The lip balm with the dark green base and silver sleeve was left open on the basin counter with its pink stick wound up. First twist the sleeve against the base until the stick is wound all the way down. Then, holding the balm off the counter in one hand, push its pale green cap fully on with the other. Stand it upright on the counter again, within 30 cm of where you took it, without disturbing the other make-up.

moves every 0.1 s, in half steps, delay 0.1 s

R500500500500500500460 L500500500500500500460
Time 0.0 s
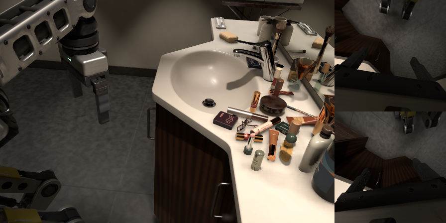C535 R461581364500600500436500577110e432546300 L432573441499600500436500577110e369532473

R515502503502504499460 L507504492492494499460
R538504506503508495460 L518510481480484498460
R568510512507514492461 L531516468466472496480
R593514518508520488500 L540520458455462495500
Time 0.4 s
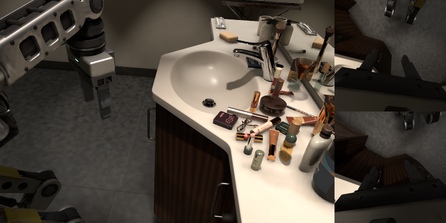C535 R466582365503600502440500580054e433546301 L434575438501600490430507571050e370533474

R610514520508522488500e532488528 L551524449449456494500
R619514521509522485500e533484535 L561528442448454493500
R625516519508524484500 L566530438447456491500e516530526
R626516520508524484500 L570530440445456492500e516532526
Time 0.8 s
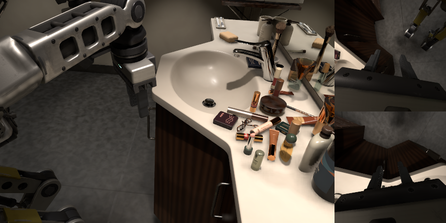C535 R490585369512599507453500588038e440544307 L446580427514589457413532538050e373539481

R626516520508524484500 L571530441445454492500
R626514520506522482500 L571530441445454492500
R626514520505522483500 L569528442447456491500
R626514520504524482500e554508562 L569526445448456493500
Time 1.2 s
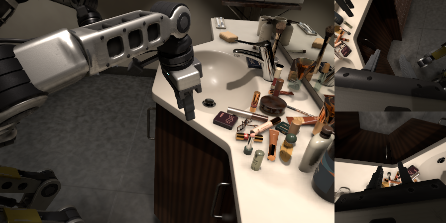C535 R517588373524597508469500595038e450542317 L461587414536566434410542492050e377546485

R622522518504524482500e556520558 L570526447448454493500
R618528516504522482500 L570528450447454491500
R600534513504522482500 L565526456447454491500
R574536510504524482500 L557520462447456491500
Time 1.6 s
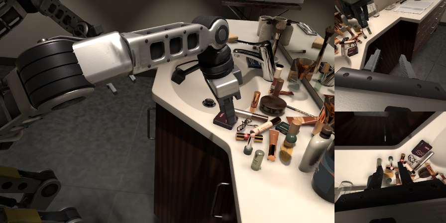C535 R542594376536593504486501599038e462545331 L476593403562537431422535448050e385554485

R548532503502520483500 L546514471447456491500
R530528502502516486500 L536510481448454493500e545560480
R514518502501510492500e506508501 L527506489454460493500e541562480
L521504491462468494500e535556477
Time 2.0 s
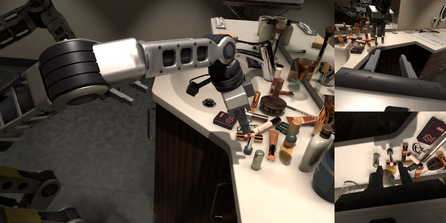C535 R551601377546589500500500600038e466547337 L485595397584509447446511417050e395565481

L513502494476480496500e522538485
hold
hold
L500500500500500500500
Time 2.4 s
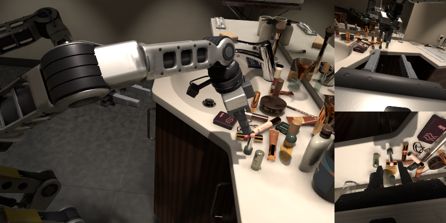C535 R552601377547588500501500600038e466548336 L488596396590500457457500410050e400573478

R500502500
R508516501
R524540504
R531554504
R528552500
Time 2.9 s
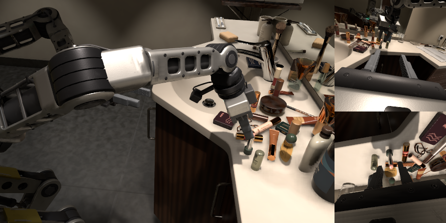C535 R554605377547588500501500600038e468550338 L488596396590500457457500410050e400573478

R520540499
R516528500
R508516501
R504506502
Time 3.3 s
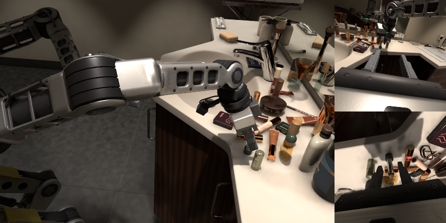C535 R559614377547588500501500600038e472554341 L488596396590500457457500410050e400573478

hold
R500500500
R499500498500500500485
R502500499
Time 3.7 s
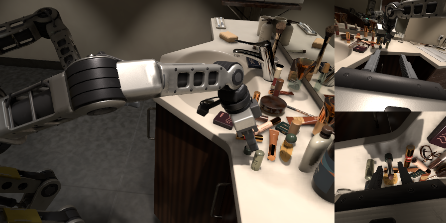C535 R559615377547588500501500600037e472555341 L488596396590500457457500410050e400573478

R504500499500500500487
hold
hold
R496488501
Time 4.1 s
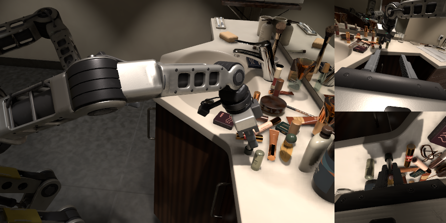C535 R560615377547588500501500600014e472555341 L488596396590500457457500410050e400573478

R490472500500500500497
R474450506500496500500
R453436509500488500500
R427438517500476500500
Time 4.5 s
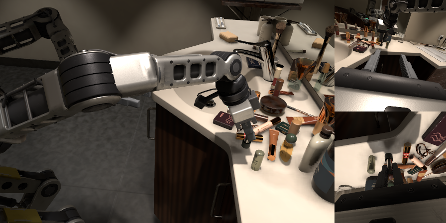C535 R556607378547588501498500600014e470552340 L488596396590500457457500410050e400573478

R399450524500468500500
R383460529500464500500
R374466531500464500500
R372470532498464501500
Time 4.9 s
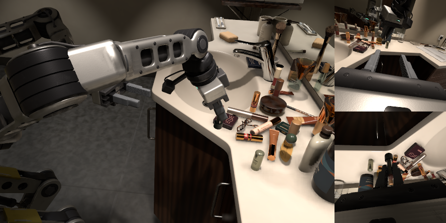C535 R534597383546588512475500597014e460545326 L488596396590500457457500410050e400574478

R372470532500462503500
R386474530500462503500
R407480525501462502500
R431486519500468500500
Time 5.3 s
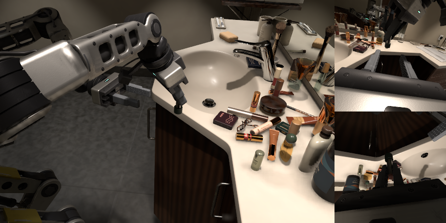C535 R511591389542588522453500588014e451545315 L488596396590500457457500410050e400574478

R452488513498474501500
R472494510500484503500
R488498504501492502500
hold
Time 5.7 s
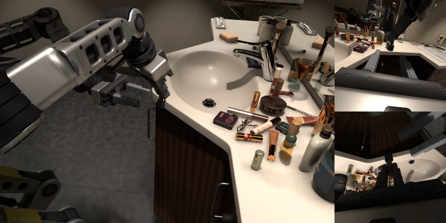C535 R500589392536588530437500577014e450547311 L488596396590500457457500410050e400573478

hold
L504500499500500500490
L518500491
L535500483
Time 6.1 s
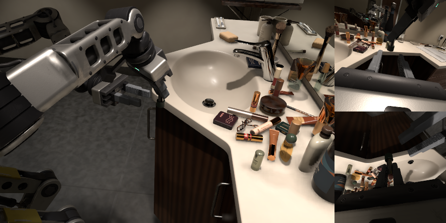C535 R499589392536588530436500577014e450548310 L488596396590500457457500410040e400573477

L547498478
L550498476
L542500479
L532500485
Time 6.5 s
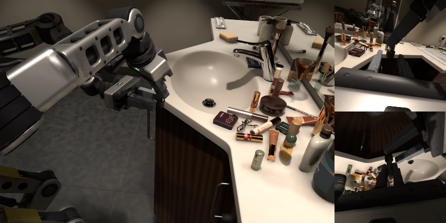C535 R500589392536588530436500577014e450548310 L498596391590500457457500410040e404576470

L521500491
L512500493
hold
L503498500500498500473
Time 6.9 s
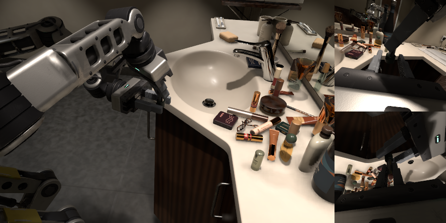C535 R500589392536588530436500577014e450548310 L502596389590500457457500410040e407577466

hold
L500500500
hold
R500500500500500500515
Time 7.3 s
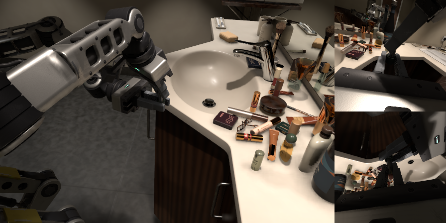C535 R500589392536588530436500577014e450548310 L502595389590500457457500410021e407577465

hold
hold
hold
R500500500497500502500
R500502497488500514500
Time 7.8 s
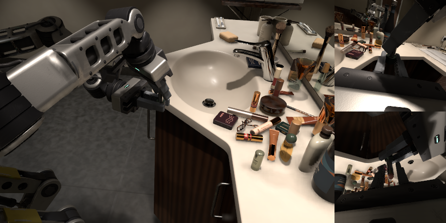C535 R500589392536588530436500577029e450548310 L502596389590500457457500410021e407577465

R499506498477500526500
R497506500472500532500
R496504498472500532500e533486564
R495504497473500534500e543504558
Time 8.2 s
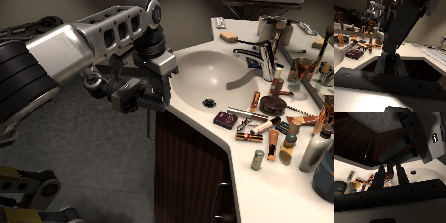C535 R499589392518597515436500577029e452542320 L502596389590500457457500410021e407577465

R496504495474500531500e544510555
R496502498482500519500
hold
hold
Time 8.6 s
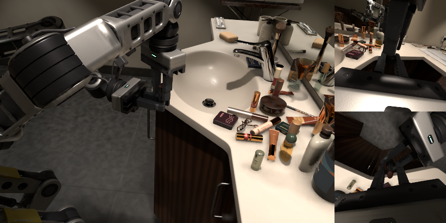C535 R498590391500600500436500577029e460543330 L502596389590500457457500410021e407577465

hold
R500500500500500500495
hold
R500500497
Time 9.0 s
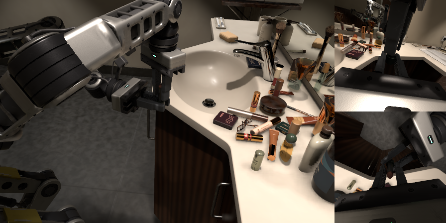C535 R498590391500600500436500577024e460543331 L502596389590500457457500410021e407577465

hold
hold
R500500500500500500487
hold
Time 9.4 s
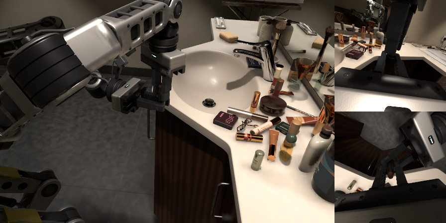C535 R498590391500600500436500577014e460543330 L502596389590500457457500410021e407577465

R500500500500506500500
R500500500500526500500
R500500500500550500500
R500500500500576500500
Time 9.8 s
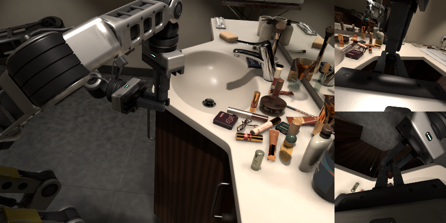C535 R498590391500600500447500585014e460543330 L502596389590500457457500410021e407577465

R500500500500594500500e492492503
R500500500499602498500e496496501
R502500499499602498500e498498501
R500498500500602500500e498496501
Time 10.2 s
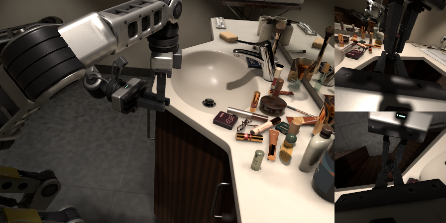C535 R498590391500600500513500599014e458541331 L502596389590500457457500410021e407577465

R502500499500604500500e502502499
R500500500500604500500
R502500499500602500500e500502500
R500498500500602500500e502502499
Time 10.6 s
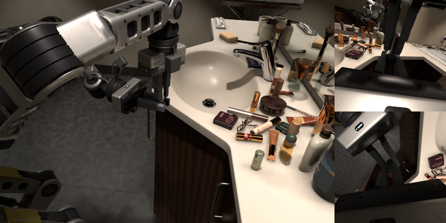C535 R498590391500600500578500563014e458540331 L502596389590500457457500410021e407577465

R502500499500604500500e503504498
R499500498500604500500e498498501
R499500498500602500500e500500500
R500500500500602500500e502502499 L500500503500500500500
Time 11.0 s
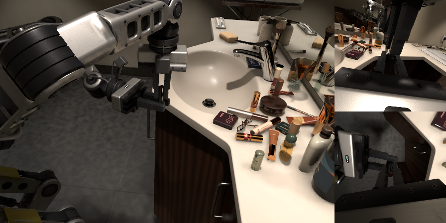C535 R498590391500600500600500502014e458541331 L502596389590500457457500410021e407577465

R500500500498604501500e500498500
R502500499498604501500e500498500
R500500497499602498500e497498500
R500500497499602498500e500502497
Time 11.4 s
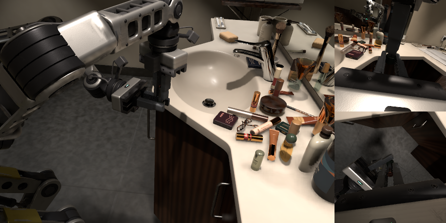C535 R498590391499600500567501426014e458540331 L502596389590500457457500410021e407577466

R499498498499604498500e498498501
R500500500500604500500e498498501 L501500502
R500500500500602500500e498498501
R500500500498602501500e501500502
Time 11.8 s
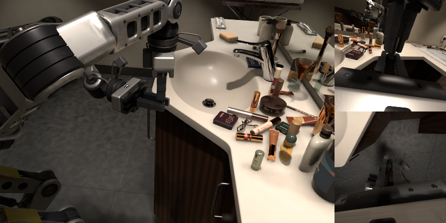C535 R498590391500600501497501400014e458541331 L502596389590500457457500410021e407577466

R499500498498600501500e497496502
R499500498498586501500e500502500
R502498499499568498500
R502500499499540498500
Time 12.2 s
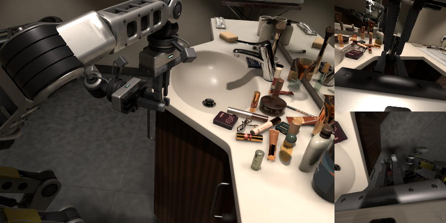C535 R498590391500600500436500423014e458540331 L502596389590500457457500410021e407577465

hold
hold
hold
R502500499498500501523
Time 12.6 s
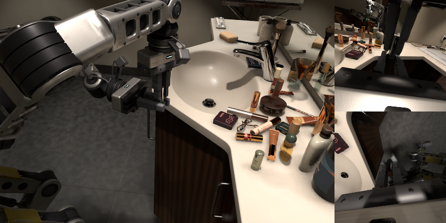C535 R498590391500600500427500431014e457540332 L502596389590500457457500410021e407577465

hold
R500500500
hold
R505492493500500500508
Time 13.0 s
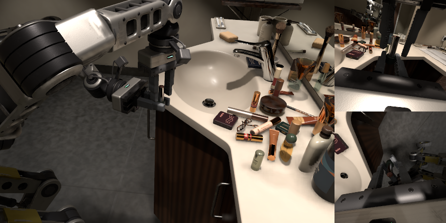C535 R498590391500600499427500431037e457540332 L502596389590500457457500410021e407577466

R516476482e504506492
R532468472499496498500
R547470466496490495500
R563484460493484491500
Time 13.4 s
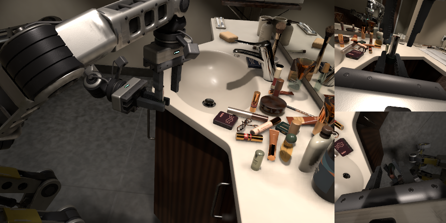C535 R502586388500600499428500431045e458540331 L502596389590500457457500410021e407577466

R576504458490478487500
R589522458489474486500
R600530456489472486500
R606536454489472483500
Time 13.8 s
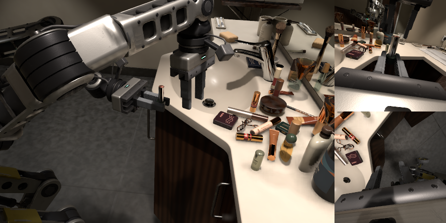C535 R520586378510599493442500419045e461543333 L502596389590500457457500410021e407577465

R608538455491472482500
R604542458491472482500
R600548462492472483500
R583550470494472482500
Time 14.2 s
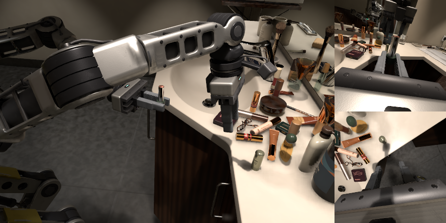C535 R542595368523597489460499409045e467549337 L502596389590500457457500410021e407577465

R561546480495472481500
R541536490496474482500
R525530496498480484500e502520470
R513522500498488488500
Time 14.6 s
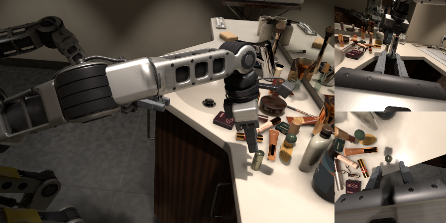C535 R554604364536593491478499402045e470554336 L502596389590500457457500410021e407577465

hold
R501500502
hold
hold
R512520498
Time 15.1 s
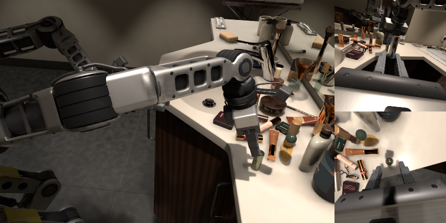C535 R555606364540591492482500402045e471556333 L502596389590500457457500410021e407577465

R522540498
R523546497
R516536498
R512526498
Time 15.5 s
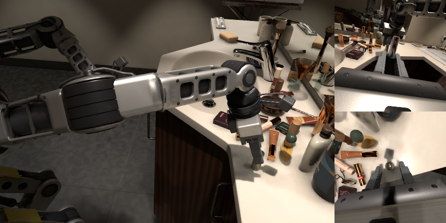C535 R559613364540591492481500402045e473559335 L502596389590500457457500410021e407577465

R509520498
R504510499
hold
hold
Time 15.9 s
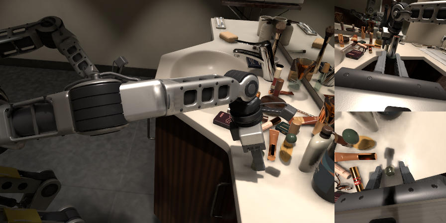C535 R561617363540591492481500402045e474561336 L502596389590500457457500410021e407577465

R500500500500500500470
hold
hold
hold
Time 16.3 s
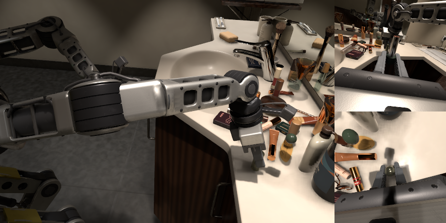C535 R561617363540591492481500402022e474561336 L502596389590500457457500410021e407577465

R498490501
R494474502500500500492
R482454506
R469438512
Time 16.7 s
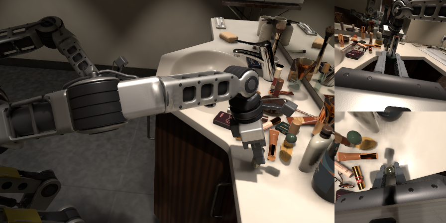C535 R560613364540591492481500402021e473560336 L502596389590500457457500410021e407577465

R452428520
R431426529
R415430537
R406434542e464464475
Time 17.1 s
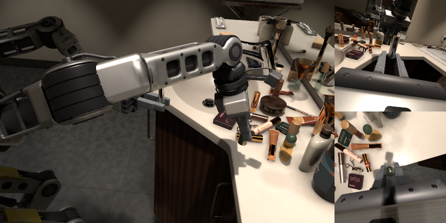C535 R548598369541591492481500402021e468552332 L502596389590500457457500410021e407577465

R401438546
R401438546
R402436547
R402436547
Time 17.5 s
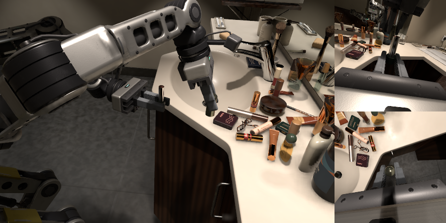C535 R527584378541591492481500402021e459544327 L502596389590500457457500410021e407577466

R404442546e474474506
R410446541e484482505
R425462534e485484507
R441482529
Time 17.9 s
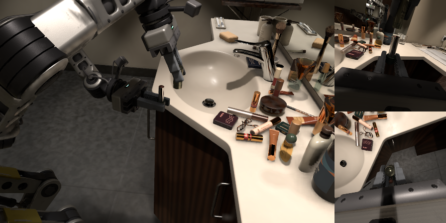C535 R510573386541591492481500402021e453538328 L502596389590500457457500410021e407577465

R461500521
R479512512
R489518506501498502500
R496516501
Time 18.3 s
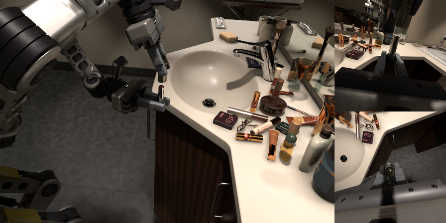C535 R500573391540591492481500402021e451535329 L502596389590500457457500410021e407577465

R500510500
hold
hold
hold
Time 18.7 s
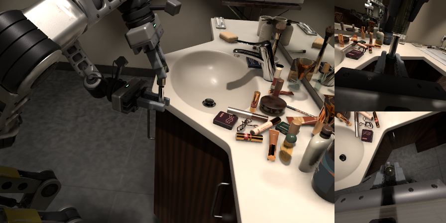C535 R500574391540591493482500402021e451536329 L502596389590500457457500410021e407577465

hold
R500502500
R500506500
R500510500
R500510500
R500510500
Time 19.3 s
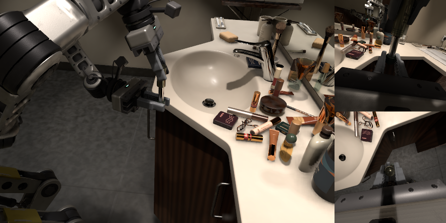C535 R500576391540591493482500402021e452536328 L502596389590500457457500410021e407577465

R500512500
R499512498
R500498500 L500500500500500500500
hold
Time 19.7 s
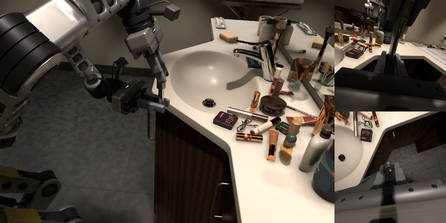C535 R500577391541591493482500402021e452537328 L502596389590501457457500410021e407577465

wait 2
L500500500
R500500500
hold
R500494500
R500488500
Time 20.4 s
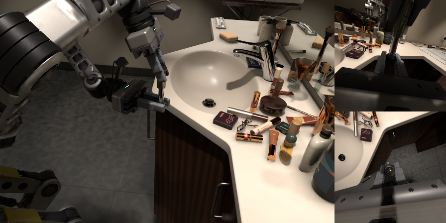C535 R500577391540591493482500402021e452536328 L502596389590501457457500410021e407577465

R500490500
hold
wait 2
R500502497
R502504499
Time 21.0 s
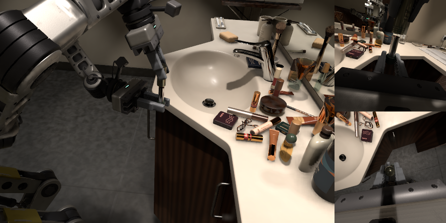C535 R500575391540591493482500402021e451536329 L502596389590501457457500410021e407577465

R502508499
R500510500
R500512500
R500512500
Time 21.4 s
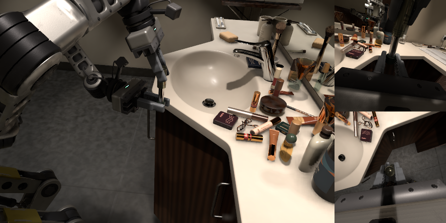C535 R500576391540591493482500402021e452536328 L502596389590501457457500410021e407577465

R500508500
hold
hold
R500514500
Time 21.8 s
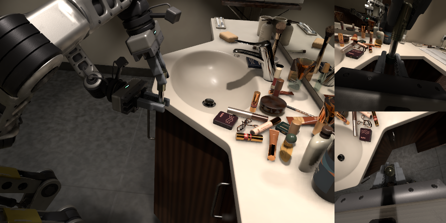C535 R500578391540591493482500402021e452537328 L502596389590501457457500410021e407577465

R500526500
R500532500
R500530500
R500526500
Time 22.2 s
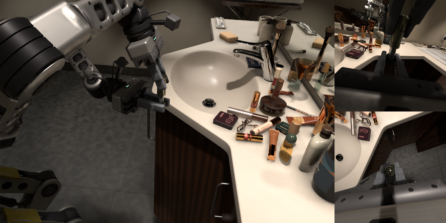C535 R500583391540591493482500402021e453538327 L502596389590501457457500410021e407577465

R500520500
R498518501
R500520500
R500522500
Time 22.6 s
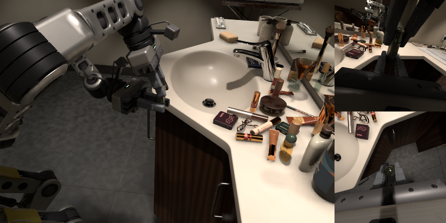C535 R500587391540591493482500402021e454539327 L502596389590501457457500410021e407577465

R500524500
R500524500
hold
R500512497
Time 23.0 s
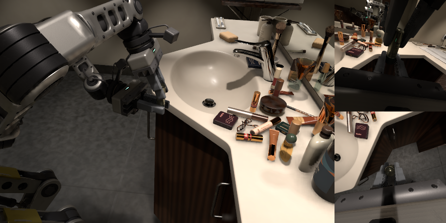C535 R500589391541591493482500402021e454539327 L502598389590501457457500410021e407578466

R500500497
R502494499
R500492500
R500496500
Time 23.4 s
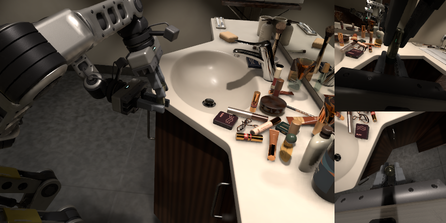C535 R500587391540591493482500402021e453539327 L502596389590501457457500410021e407577465

hold
hold
L500504500500500500529
hold
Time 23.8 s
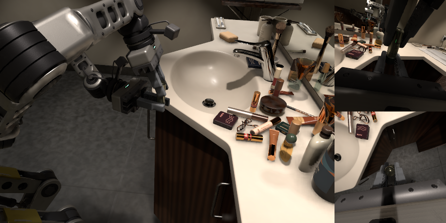C535 R500587391540591493482500402021e453538327 L502596389590500457457500410021e407577466

hold
L500502500501500502500
R509500495 L490502503
R526504487e511514494 L475502510
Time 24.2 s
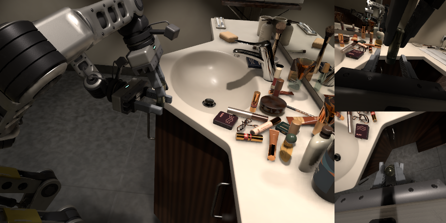C535 R500587391540591493482500402021e453538327 L502596389590500457457500410050e407577466

R547512478e518522491 L458500521
R569520468e523526490 L443500528
R590524459e524530491 L440500527
R605528452e528532496 L449500523
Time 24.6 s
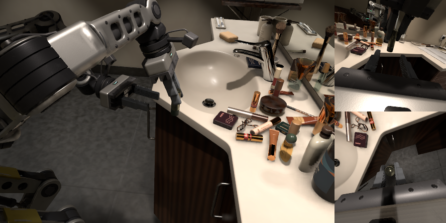C535 R509589386540592493482500402021e457542325 L494596393590501457457500410050e403575473

R613530446e530534502 L462500517
R616530444e530532509 L474500513
R616530446e533530519 L483502508
R616532446e536530530
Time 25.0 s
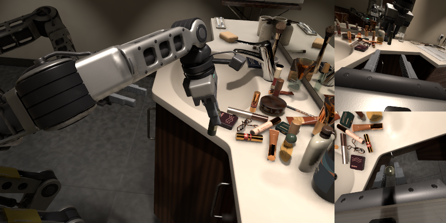C535 R533595375539592493482500402021e463550326 L485596397590501457457500410050e399573479

R605536452e537532537
R588540463e535534538
R565540476 L500498500
R543540489
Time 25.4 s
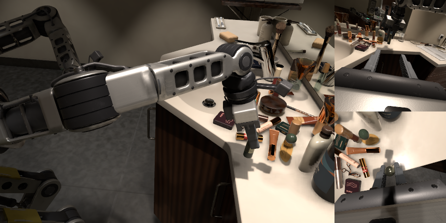C535 R556605364539592493482500402021e471556333 L484596398590501457457500410050e398573480

R523534497
R508526501
R503518500
R501514502
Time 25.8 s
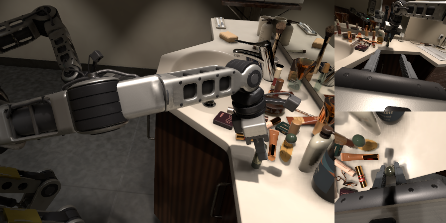C535 R561611363540591493482500402021e474561336 L484596398590501457457500410050e398573480

R500508500
R498504501
R500502500
hold
hold
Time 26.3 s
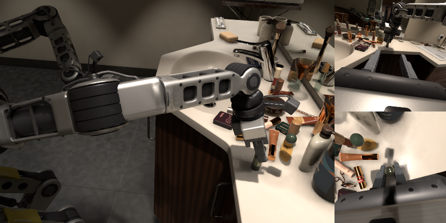C535 R561613363540591493482500402021e474561336 L484596398590500457457500410050e398573480

R500502500500500500525
hold
hold
hold
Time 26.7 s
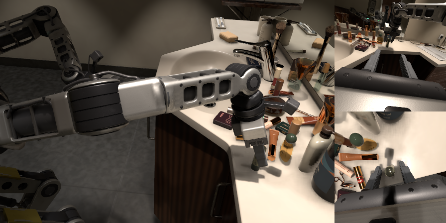C535 R561613363540591493482500402046e474561336 L484596398590501457457500410050e398573480

R496490501
R488474502
R477452503
R467434506
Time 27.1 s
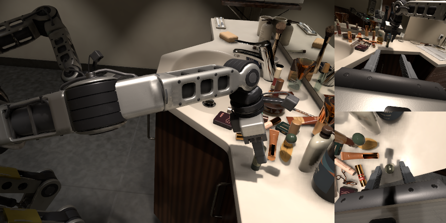C535 R559609364540591493482500402046e473560335 L484596398590501457457500410050e398573480

R454426506
R441430503
R442442500
R450458499e478488469
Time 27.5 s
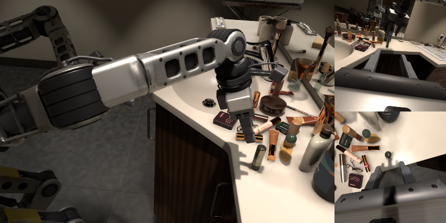C535 R548594365540591493482500402046e467553330 L484596398590500457457500410050e398573480

R468476498
R486490498
hold
hold
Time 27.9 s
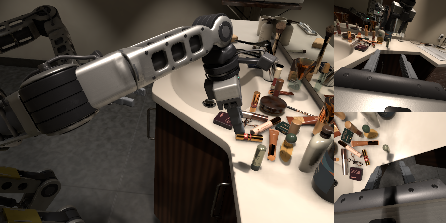C535 R543590364540591493482500402046e464551325 L484596398590501457457500410050e398573480

hold
hold
hold
hold
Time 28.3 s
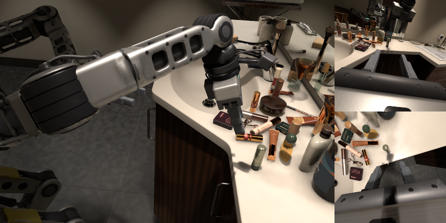C535 R543590364540591493482500402046e464551325 L484596398590501457457500410050e398573480

hold
hold
hold
hold
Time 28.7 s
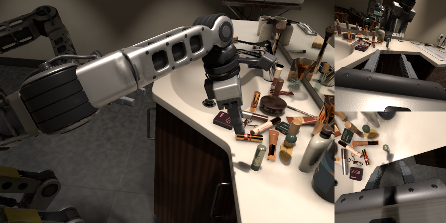C535 R543590364540591493482500402046e464551325 L484596398590501457457500410050e398573480

done
